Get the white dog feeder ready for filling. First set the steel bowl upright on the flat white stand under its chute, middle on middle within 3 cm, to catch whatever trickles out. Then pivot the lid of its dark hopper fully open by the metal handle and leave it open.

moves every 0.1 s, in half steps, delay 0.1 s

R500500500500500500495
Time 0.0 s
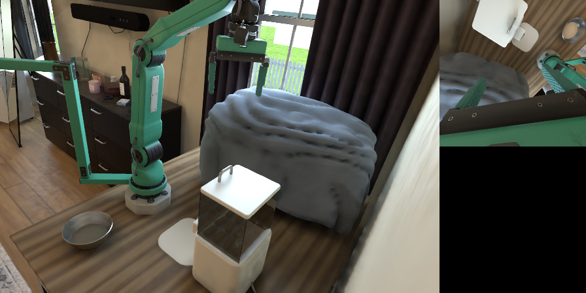C528 R515542415500600500401500488110

R485512480500498500500
R461532449500496500495
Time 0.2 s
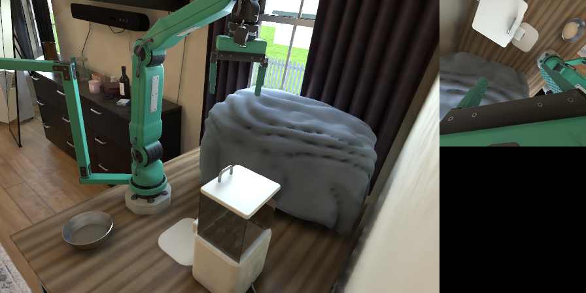C528 R515542414500600500401500488105

R437552421500494500500
R421562409500492500495
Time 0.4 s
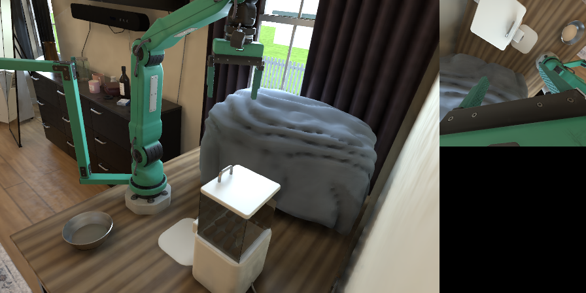C528 R512544410500600500401500487100

R410566409500490500500
R403568413500490500495
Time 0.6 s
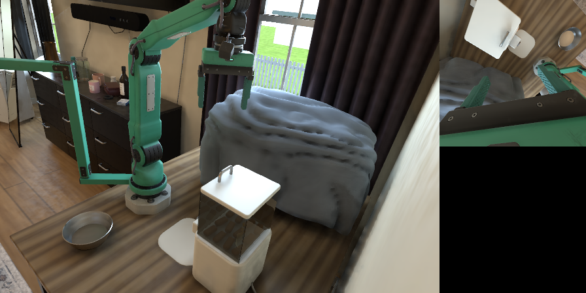C528 R506549403500600500401500485095

R397570419500490500500
R393570427500490500495
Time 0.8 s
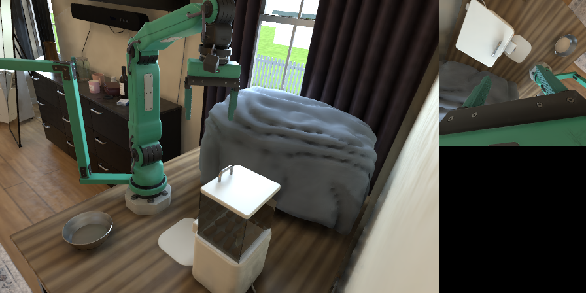C528 R499554396500600500402500482090

R389570434500490500500
R387572441500490500496
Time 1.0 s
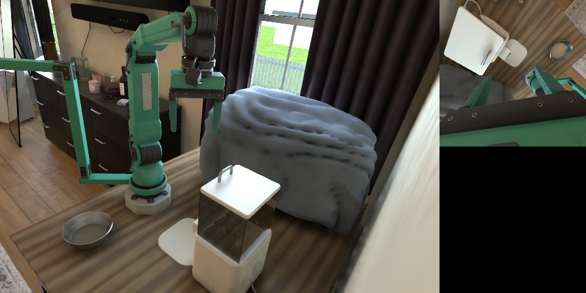C528 R490560390500600500402500479085

R383572449500490500500
R381574456500490500495
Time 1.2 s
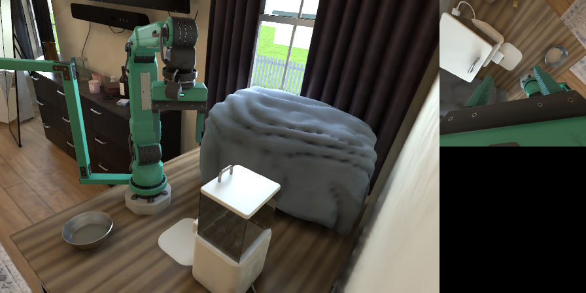C528 R482565386500600500403500477081

R380574464500492500500
R378576471500492500495
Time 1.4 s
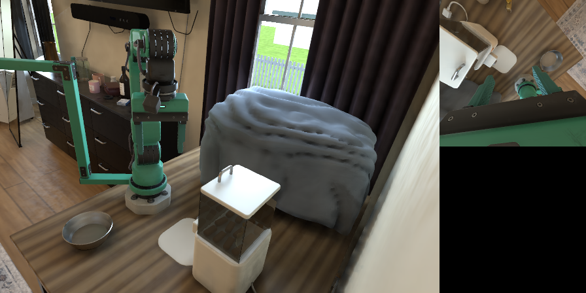C528 R472571382500600500403500474076

R378576480500492500500
R378578486498490501496
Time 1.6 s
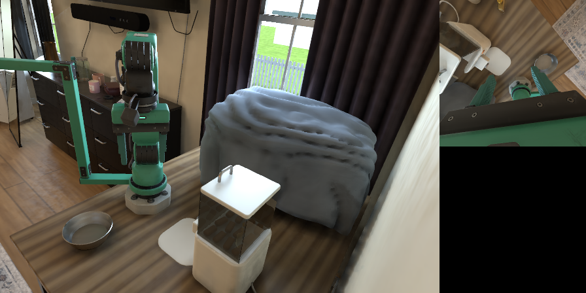C528 R463577380500600500404500472071

R379578494498490501500
R379580502498490501495
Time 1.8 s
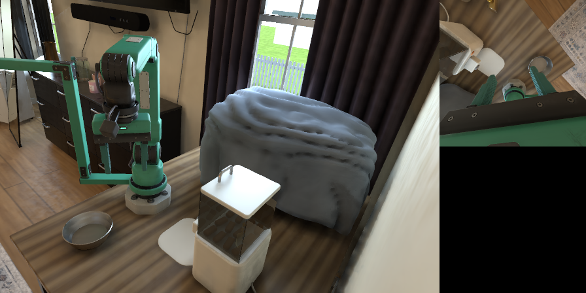C528 R454583379500600500405500470067

R382582510500492500500
R384582518500492500496
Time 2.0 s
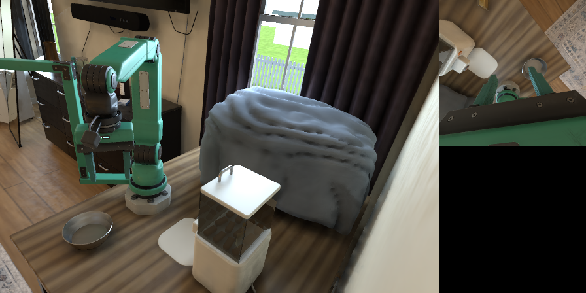C528 R444589379500600500406500467062

R388584523500492500500
R391586528500492500496
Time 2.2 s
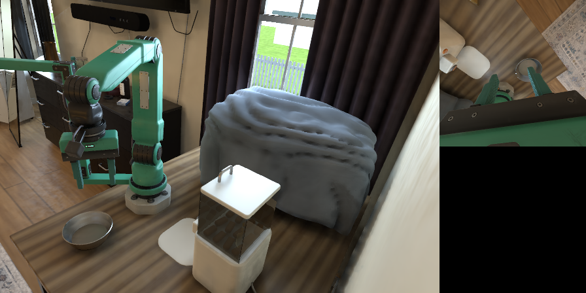C528 R435596380500600500406500465058

R395590533500492500500
R399592538500492500496
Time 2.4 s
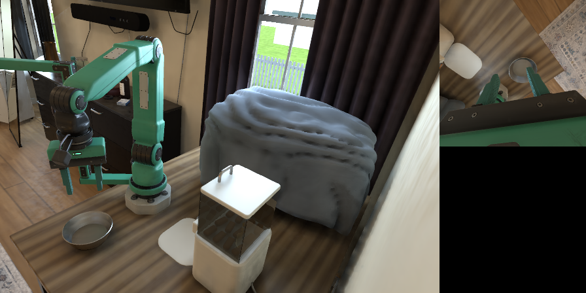C528 R427603382500600500407500463054

R404594543500492500500
R409596545498492501497
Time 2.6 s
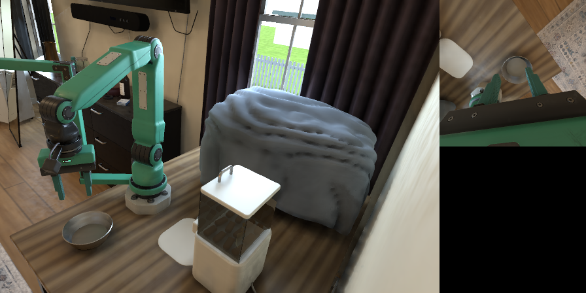C528 R419610385500600500408500461050

R416602547500492500500
R423606549498492501500
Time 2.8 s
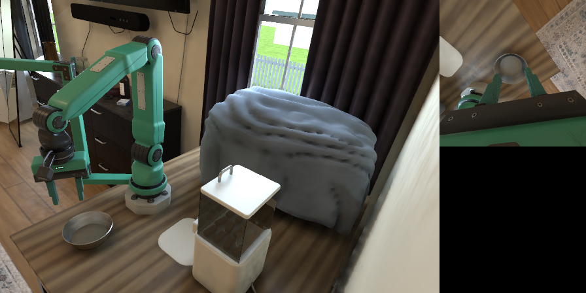C528 R412617388500600500409500459047

R433610548500494500500
R440614544500494500497
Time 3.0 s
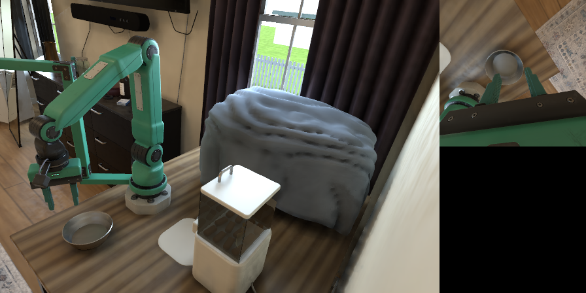C528 R406626392500600500409500457047

R454616535
R467612527
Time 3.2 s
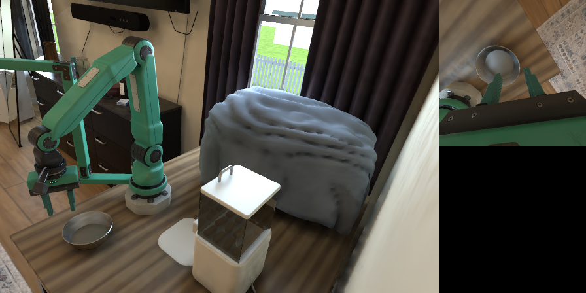C528 R401634395500600500410500456044

R481590519498498501500
hold
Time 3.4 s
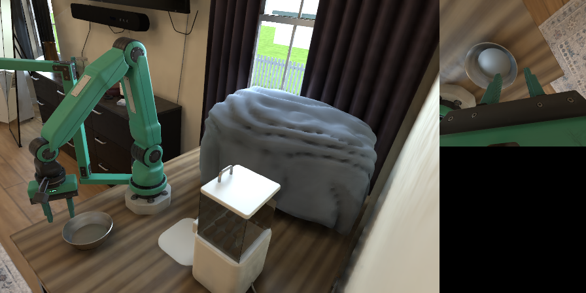C528 R398643398500600501410501456044

R497526505
hold
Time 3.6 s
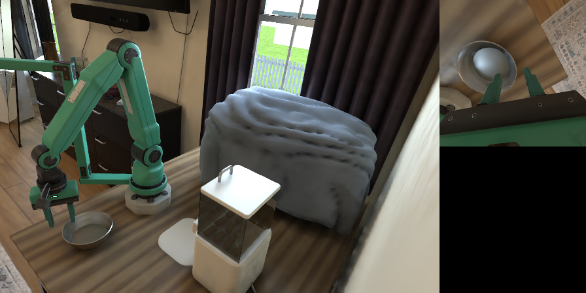C528 R398648398500600500411500455044

R500502500500500500500
hold
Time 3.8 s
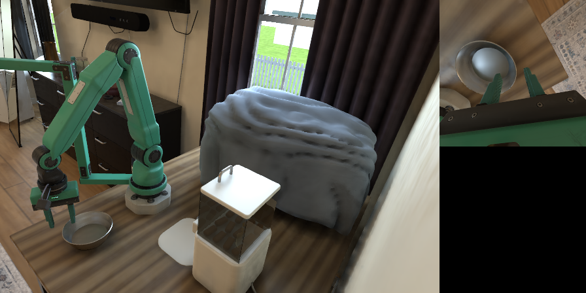C528 R398648399500600500411500455044

hold
R499512498
R501530497
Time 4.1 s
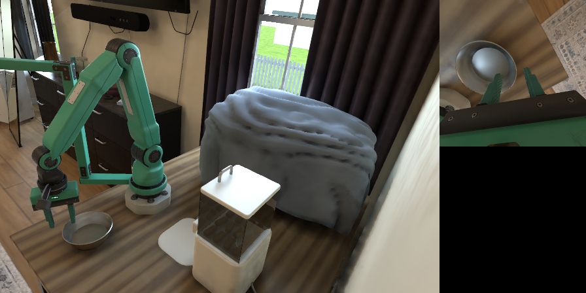C528 R398648399500600500411500455044

R501548497
R501560497
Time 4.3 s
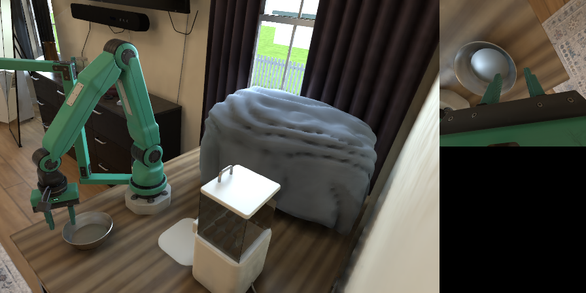C528 R398651398500600500411500455044

R499562498
R499558498
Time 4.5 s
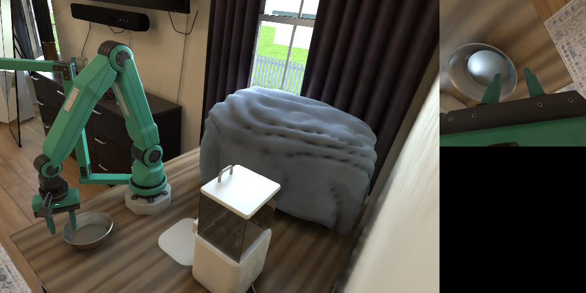C528 R398655398500600500411500455044

R499542498
R500524500
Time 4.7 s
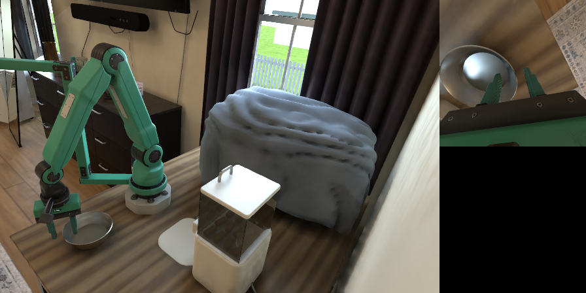C528 R398660398500600500411500455044

hold
R500504500500500500460
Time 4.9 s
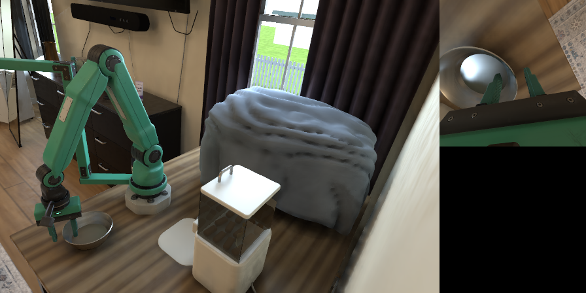C528 R398662398500600500411500455044

R500502500500500500460
R500500500500500500460
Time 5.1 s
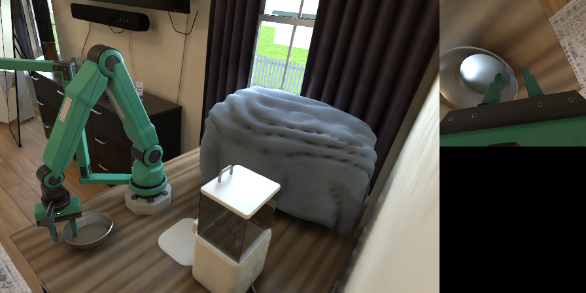C528 R398662398500600500411500455029

R500500500
hold
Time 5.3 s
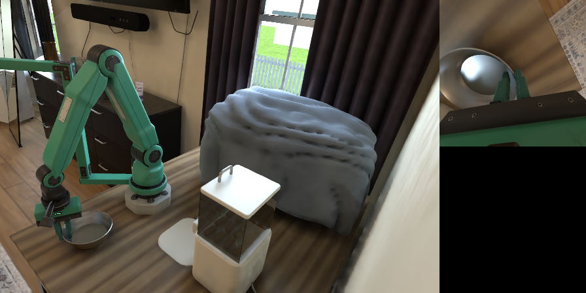C528 R398662398501600501410501456012

R502498499
R505486503
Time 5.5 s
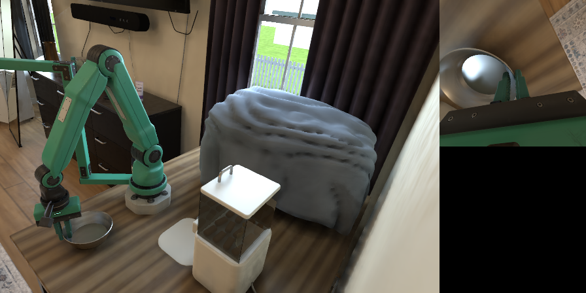C528 R398661398501600501410502456011

R513468507
R523450512
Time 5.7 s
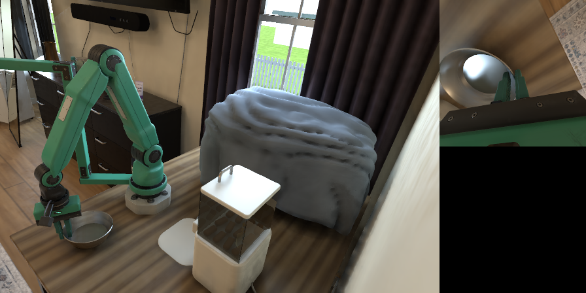C528 R398660398502600502410502456010

R527436512
R525428513
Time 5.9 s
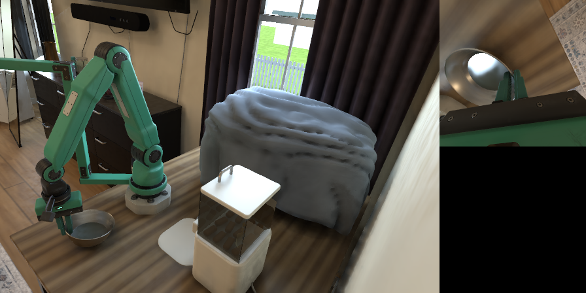C528 R400656399501600502410502456006

R517438507
R509460503
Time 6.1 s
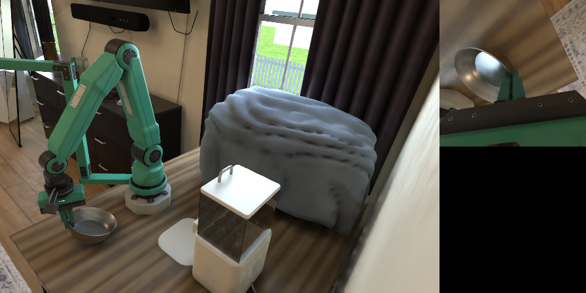C528 R402650400501600501410501455003

R505478503
R503490501
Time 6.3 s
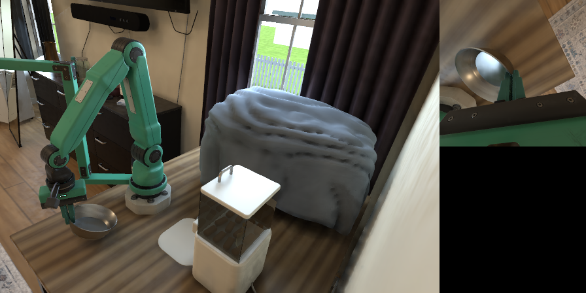C528 R403647400500600500411500455002

hold
hold
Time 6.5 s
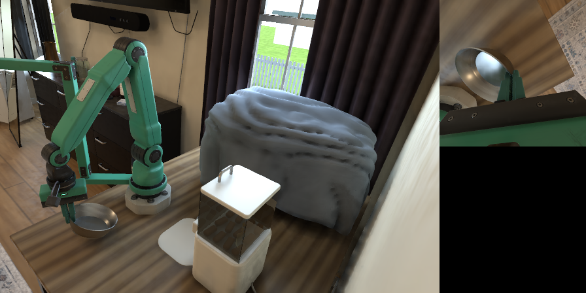C528 R403646400500600500411500455002

R504498499500500500505
R517498488500498500500
R537498478
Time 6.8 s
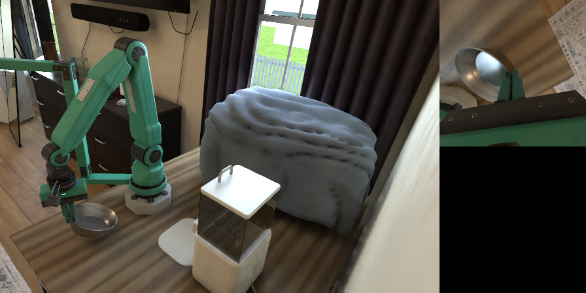C528 R403646400500600500411500455002

R566500463502496499500
R594500454502494499500
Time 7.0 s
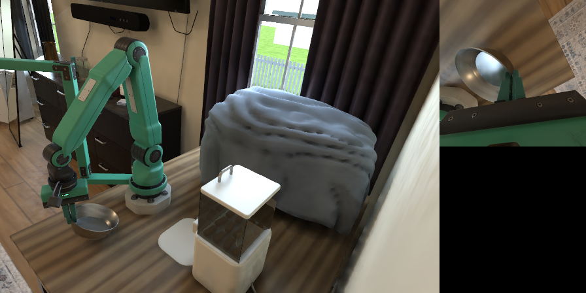C528 R405646399500600500411500455003

R615500451500492500500
R627500456500492500500
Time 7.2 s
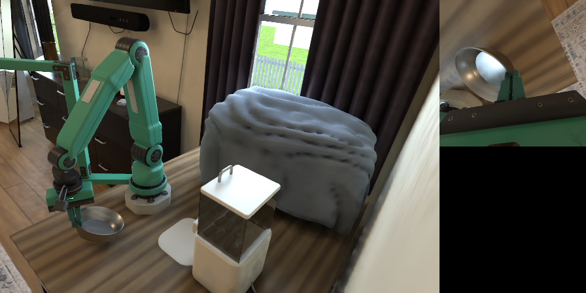C528 R411646396500600500411500454003

R633500464500492500500
R637500476500492500500
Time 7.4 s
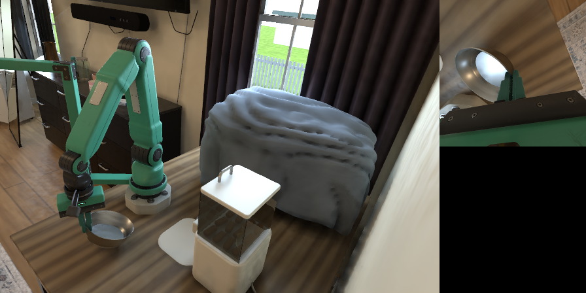C528 R421646392500600500412500452003

R641500487500492500500
R640498498500492500500
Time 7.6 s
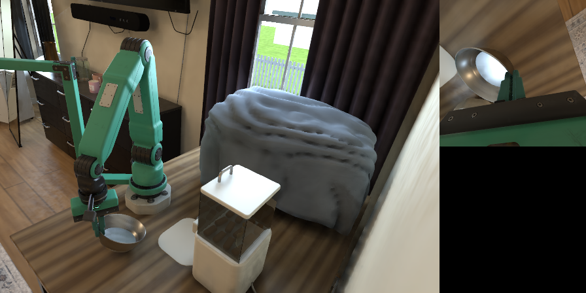C528 R431647389500600500413500450003

R641498508502490499500
R638500519502490499500
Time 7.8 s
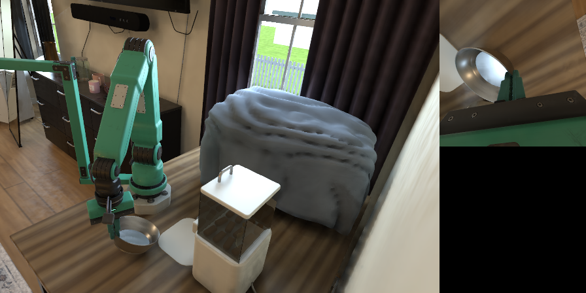C528 R442647389500600500414500448003

R636500533502490499500
R631502543500492500500
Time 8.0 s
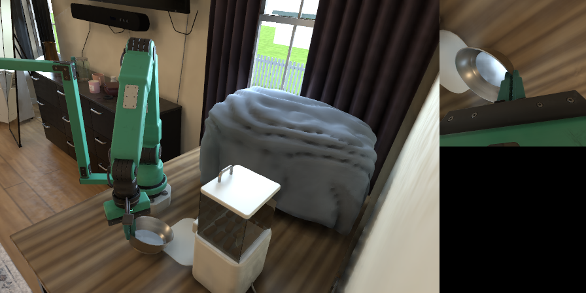C528 R453646390500600500416500446003

R618506549500492500500
R604512551500494500500
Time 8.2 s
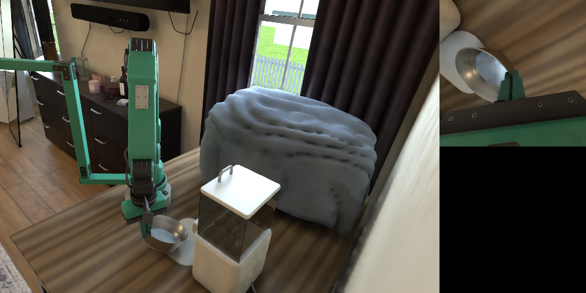C528 R464647392500600500417500444003

R587518550500494500500
R571524545500494500500
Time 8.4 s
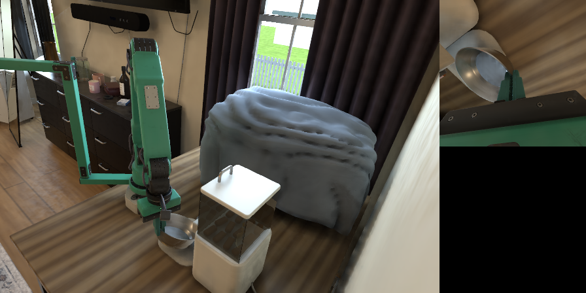C528 R473647396500600500418500442003

R543534529
R514544510
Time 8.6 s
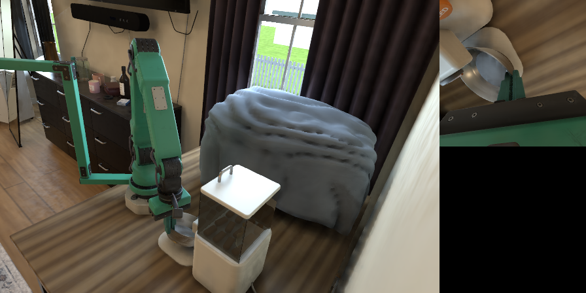C528 R479649400500600500419500441003

R495550497
R485554492500500500505
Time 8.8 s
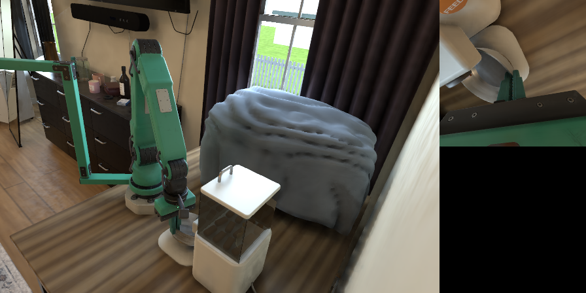C528 R481651401500600500420500440004

R484552490500500500505
R485548492500500500529
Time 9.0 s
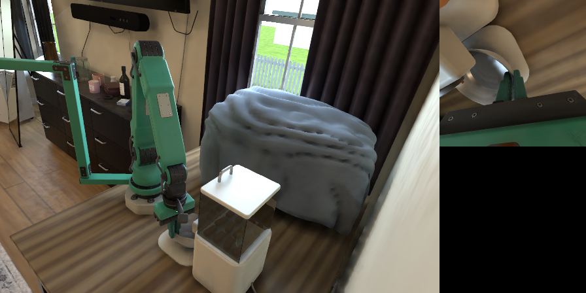C528 R480655401500600500420500440007

R489538497
hold
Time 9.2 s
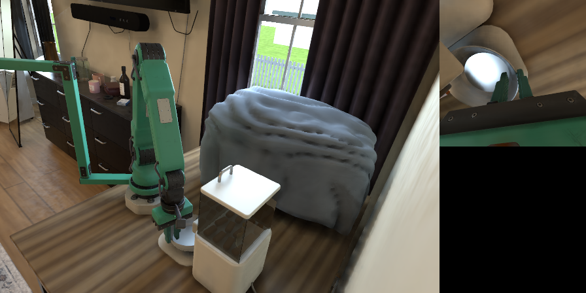C528 R479659400500600500420500440029

hold
hold
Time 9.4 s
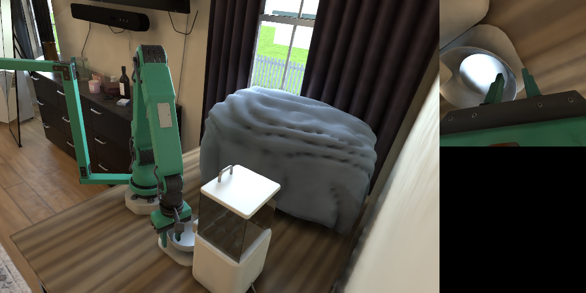C528 R478661400500600500420500440036

hold
R498476501
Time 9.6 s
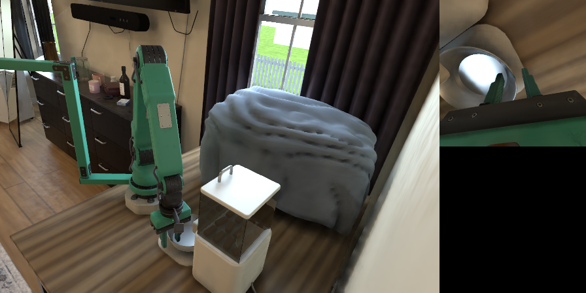C528 R478662400500600500420500440036

R498450501
R499416503
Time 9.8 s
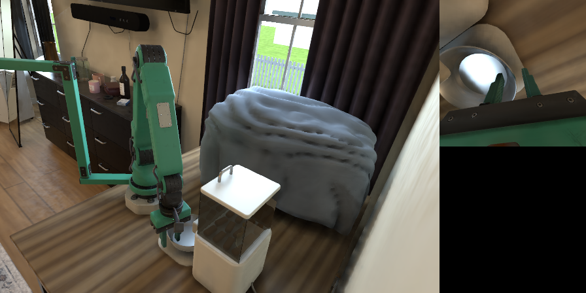C528 R478660400500600500420500440036

R501392504500498500505
R509376503500496500500
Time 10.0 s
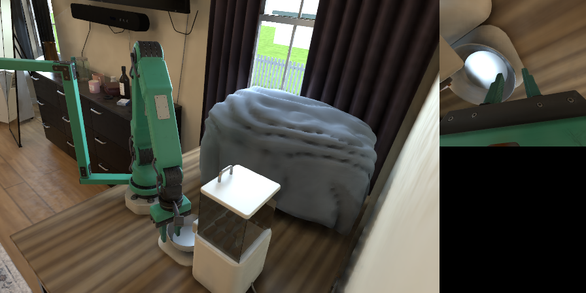C528 R478653400500600500420500440036

R520368502497492499512
R532364501497490499500
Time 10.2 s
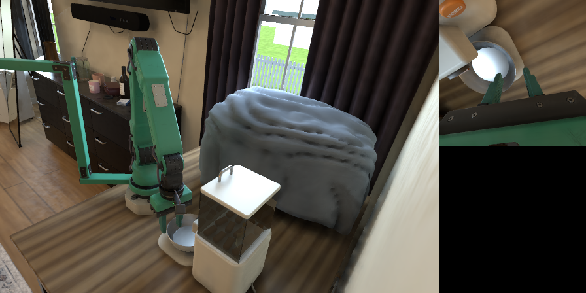C528 R479644400500600500421500439048

R542364499497488499507
R548364500497486499500
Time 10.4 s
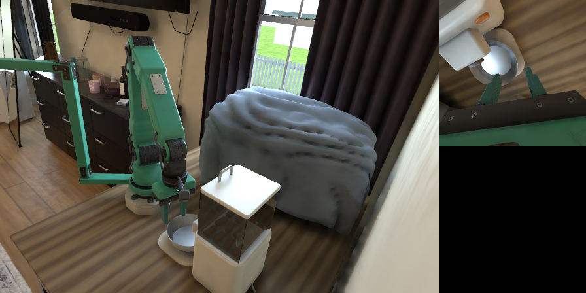C528 R481633400501600499422500437055

R550364499497486499507
R552362498497486499500
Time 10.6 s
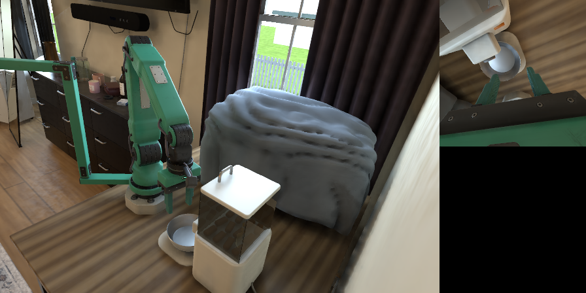C528 R485622400501600498425500434062

R554362498497486497506
R554362498497484497500
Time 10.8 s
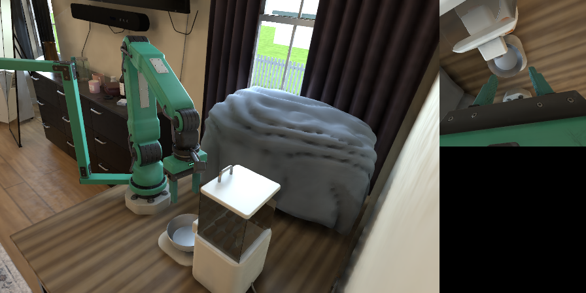C528 R489612400502600497427500432068

R554364498497484497507
R557368495497484497500
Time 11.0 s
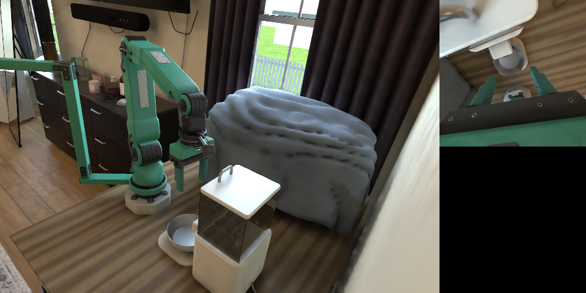C528 R493601400503600496430499429075

R564374490497486497504
R574390477497488499500
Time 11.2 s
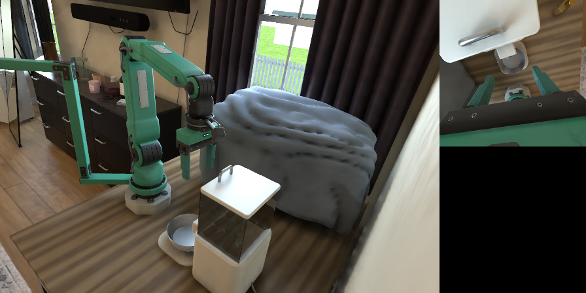C528 R497590399504600495433499426079

R583410465497488499500
R585444457
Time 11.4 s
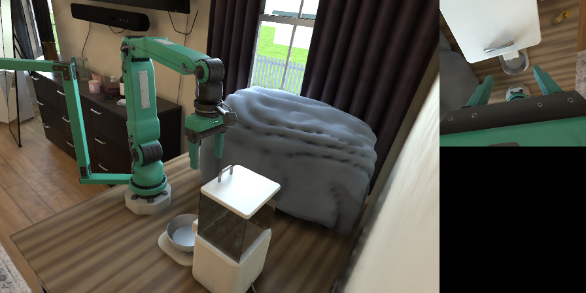C528 R503582398505600495435499424079

R578472454
R556492466
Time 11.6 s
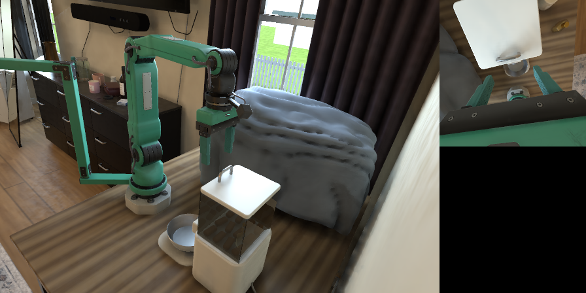C528 R509577394505600495437499422079

hold
hold
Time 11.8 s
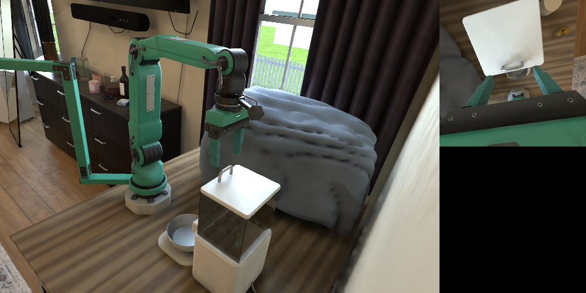C528 R514576391505600495438499422079

hold
hold
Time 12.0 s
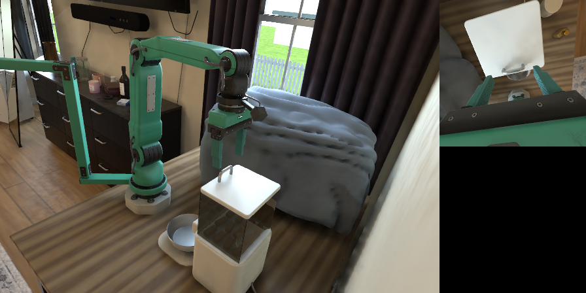C528 R515576391505600495438499422079

hold
R501518497
R503534497500498500497
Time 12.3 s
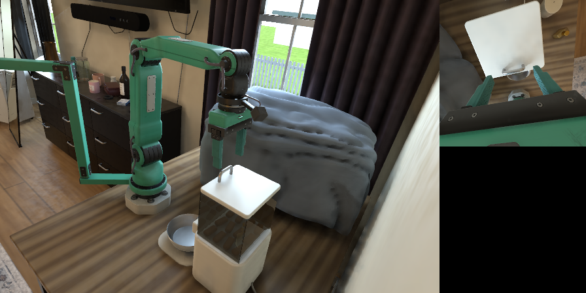C528 R515576391505600495438499422079

R503550497
R503554497
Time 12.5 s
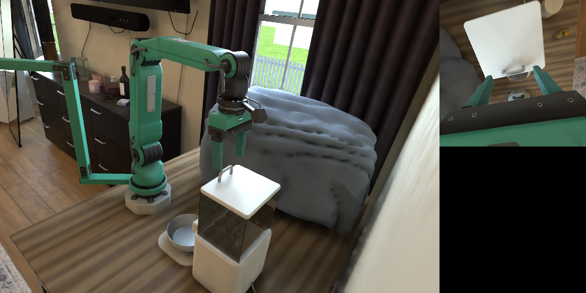C528 R515578391506600495438499422079

R503550497
R501542497
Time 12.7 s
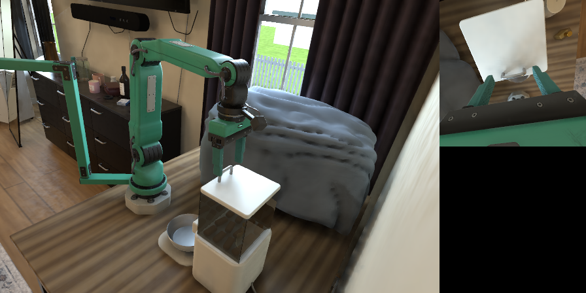C528 R515583390505600495438499421076

R502528499
R500516500
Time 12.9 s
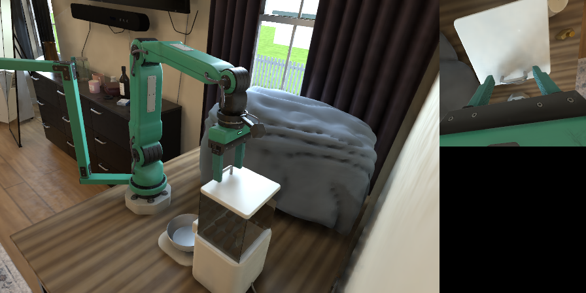C528 R515586390505600495438499421076

hold
R500502500500500500478
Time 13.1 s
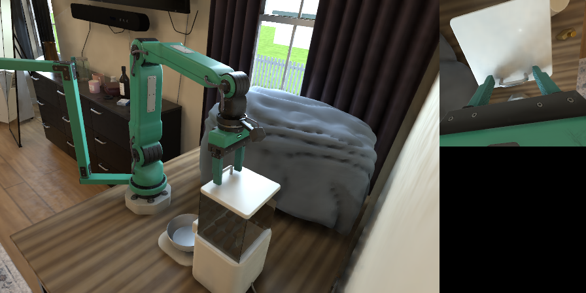C528 R516588390505600495438499421076

hold
hold
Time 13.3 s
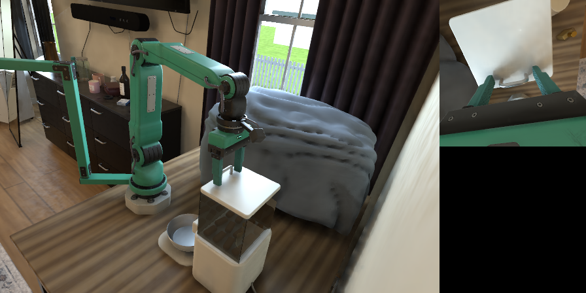C528 R516588390505600495438499421074

hold
hold
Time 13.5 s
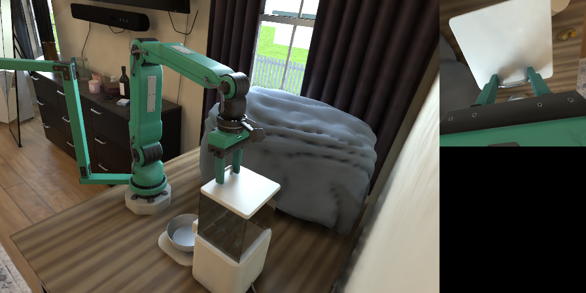C528 R516588390505600495438499421057

hold
R502490499
R503478497
R508460493
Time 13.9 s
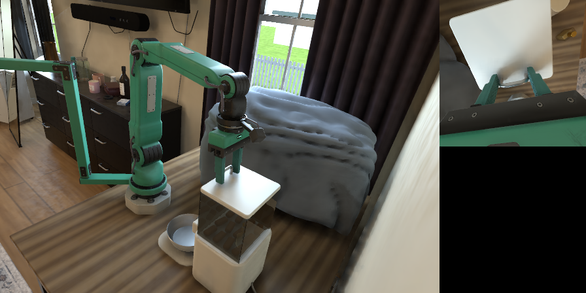C528 R516588390505600495438499421057

R515444489
R523430480497502499500
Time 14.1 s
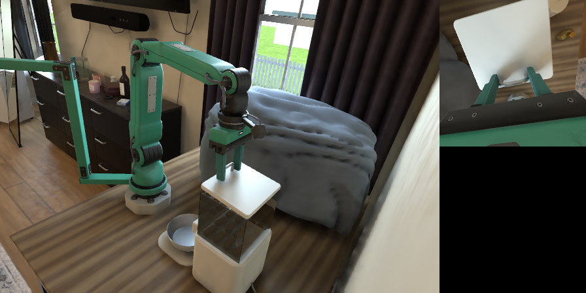C528 R516585390505600495439499421057

R533424473497502497500
R542424466
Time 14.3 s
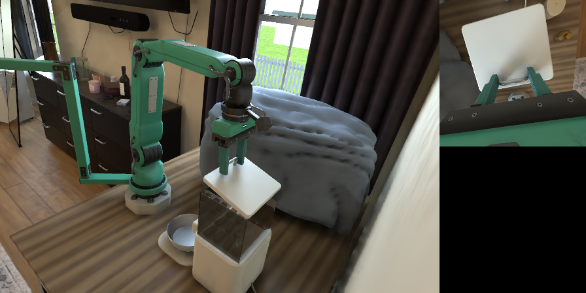C528 R518579388505600495438499421057

R549430462497500497500
R555438455
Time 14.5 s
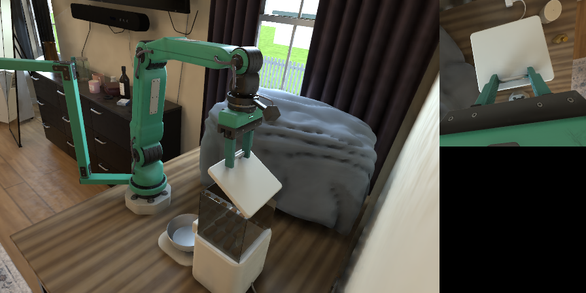C528 R521573386505600495438499422057

R562446451497500497500
R567456447
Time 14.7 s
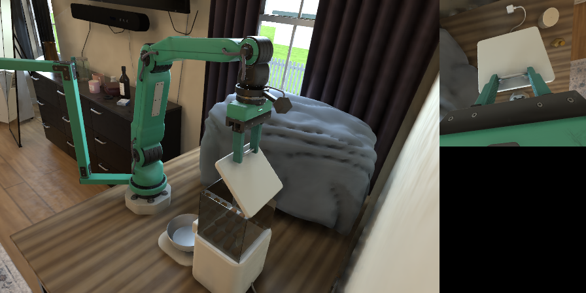C528 R525567383506600495438499422057

R571466444497500497500
R572478442497500497500
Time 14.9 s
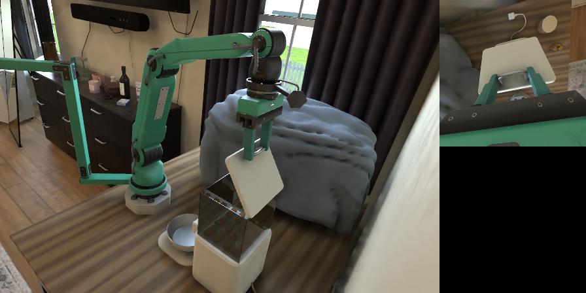C528 R530563379506600494438499422057

R574488441497500497500
R572498442497500497500
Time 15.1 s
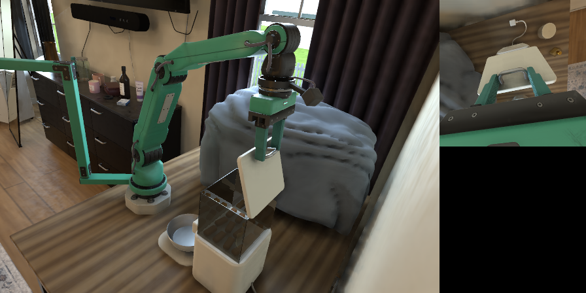C528 R535561375507600494438499422057

R569508445497500497500
R562514451
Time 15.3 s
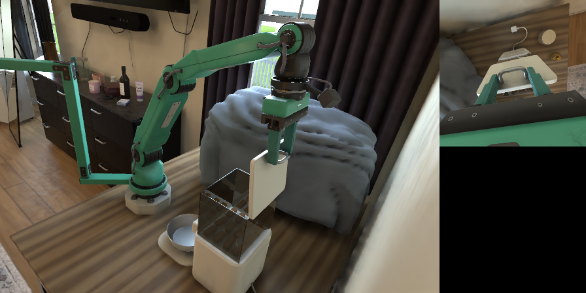C528 R541560370507599493438499422057

R551518457
R540518467
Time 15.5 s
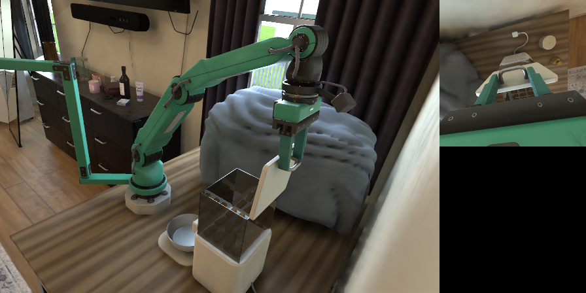C528 R546561367508599493438499422057

R528516476
R518514484
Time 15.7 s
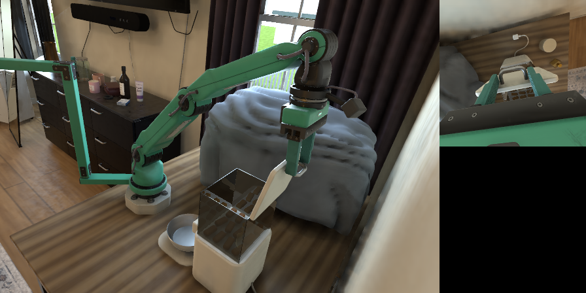C528 R548562364508599493438499421057

hold
hold
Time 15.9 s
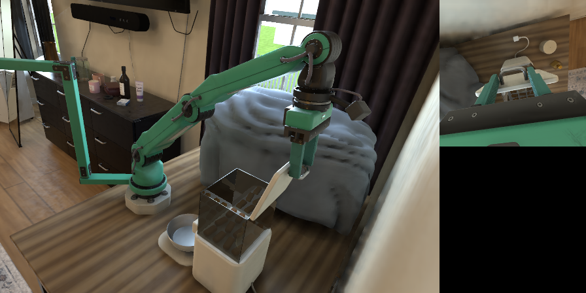C528 R549563364508599493438499421057

R505508494
hold
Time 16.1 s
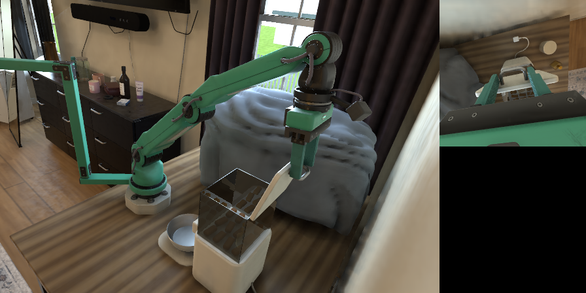C528 R550563363508599492438499421057

hold
hold
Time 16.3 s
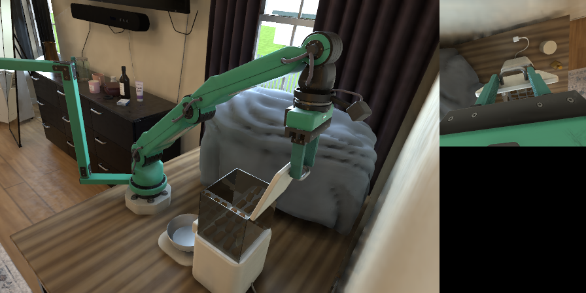C528 R550563363508599493438499421056

R503508495499500498523
hold
hold
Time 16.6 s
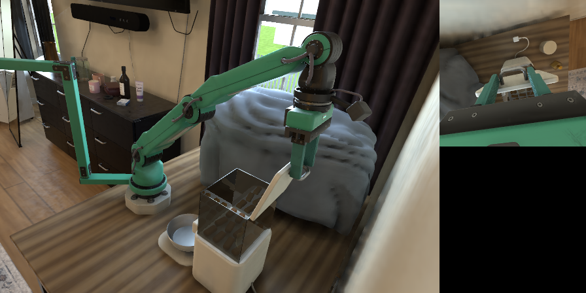C528 R550563363508599492438499421058

R501502497
R502496499499500498512
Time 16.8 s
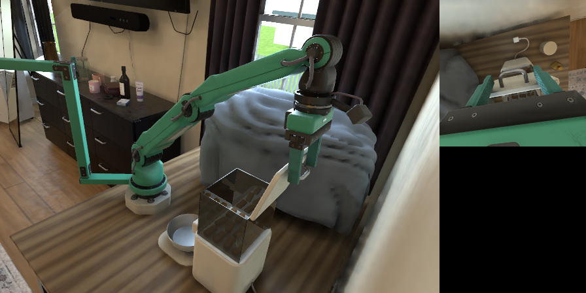C528 R550564363508599492438499421079

R504482499494500494500
R505466496490500488518
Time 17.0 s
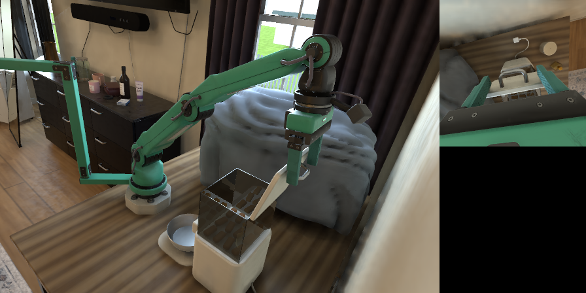C528 R550563363509599492438499421091

R502438499484500482500
R497420505481500479500
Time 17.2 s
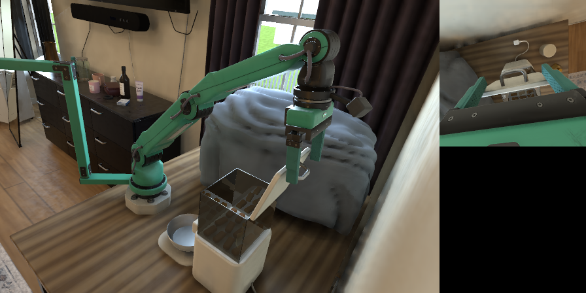C528 R550561363512599489438499421109

R486404515481500479500
R476400522483500480500
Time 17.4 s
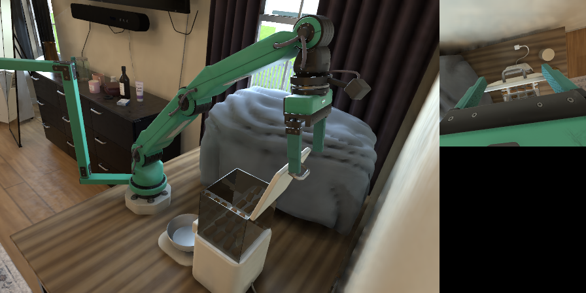C528 R550554363518597484438498422109

R469404529486500483500
R465414530488502487500
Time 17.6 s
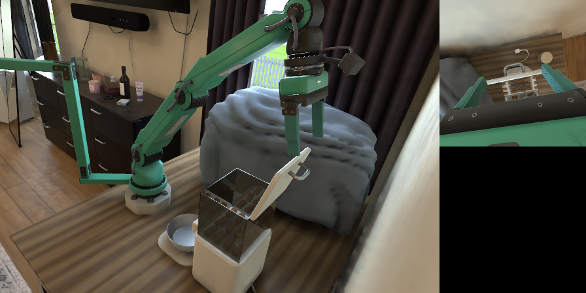C528 R548546365523595479438498422109

R470434526491500490500
R477454520494500494500
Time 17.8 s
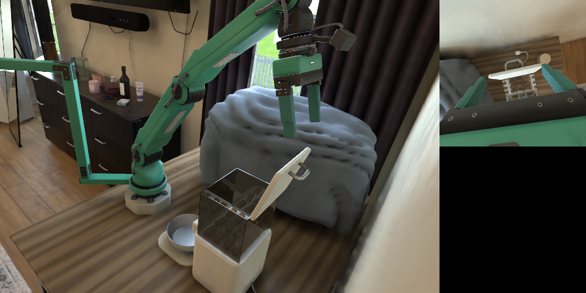C528 R546540367526594476438498422109

R485474513
hold
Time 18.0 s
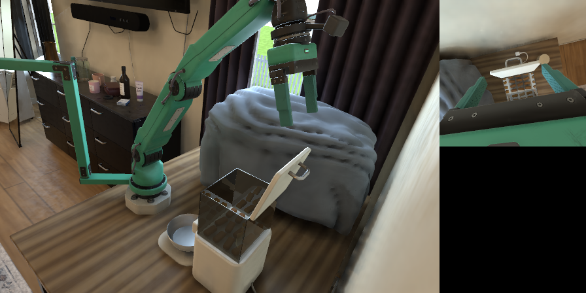C528 R544536369528593475438497422109

R497494503
hold
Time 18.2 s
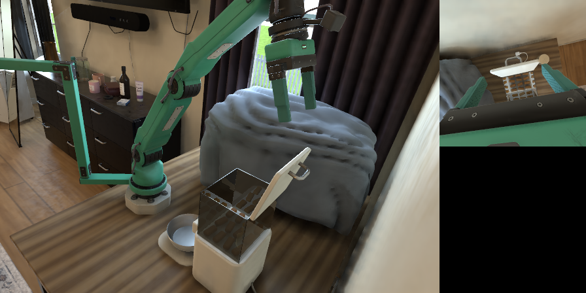C528 R543535369528592474438497422109

hold
hold
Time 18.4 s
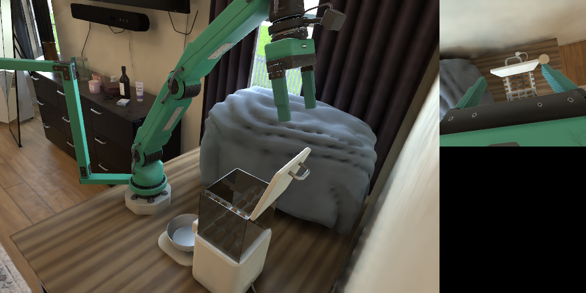C528 R543535369528592474438497422109

hold
hold
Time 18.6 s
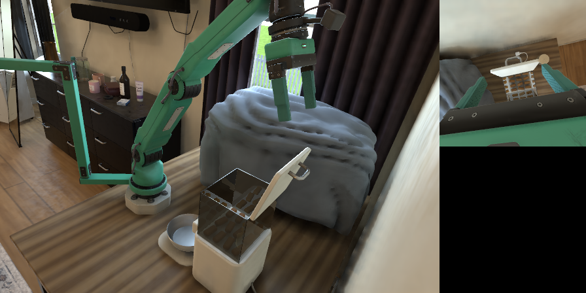C528 R543535369528592474438497422109

hold
hold
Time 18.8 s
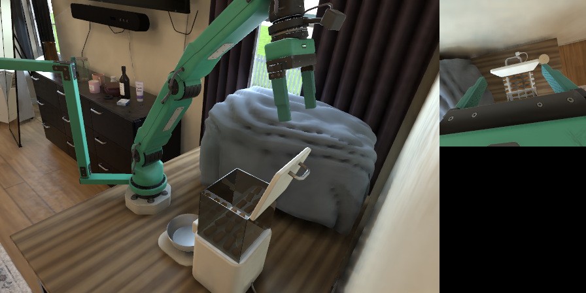C528 R543535369528593475438497422109

hold
hold
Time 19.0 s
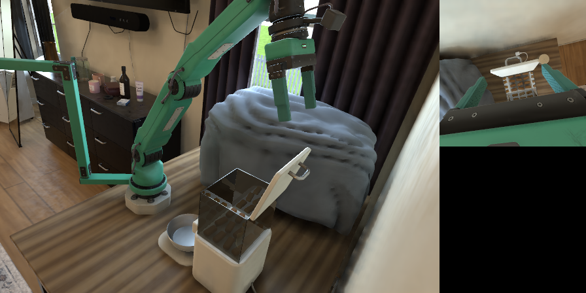C528 R543535369528593475438497422109

hold
hold
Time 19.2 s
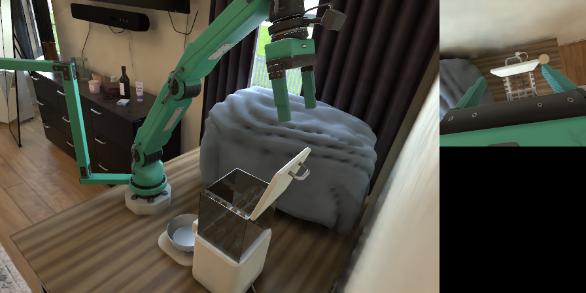C528 R543535369528593475438497422109

done
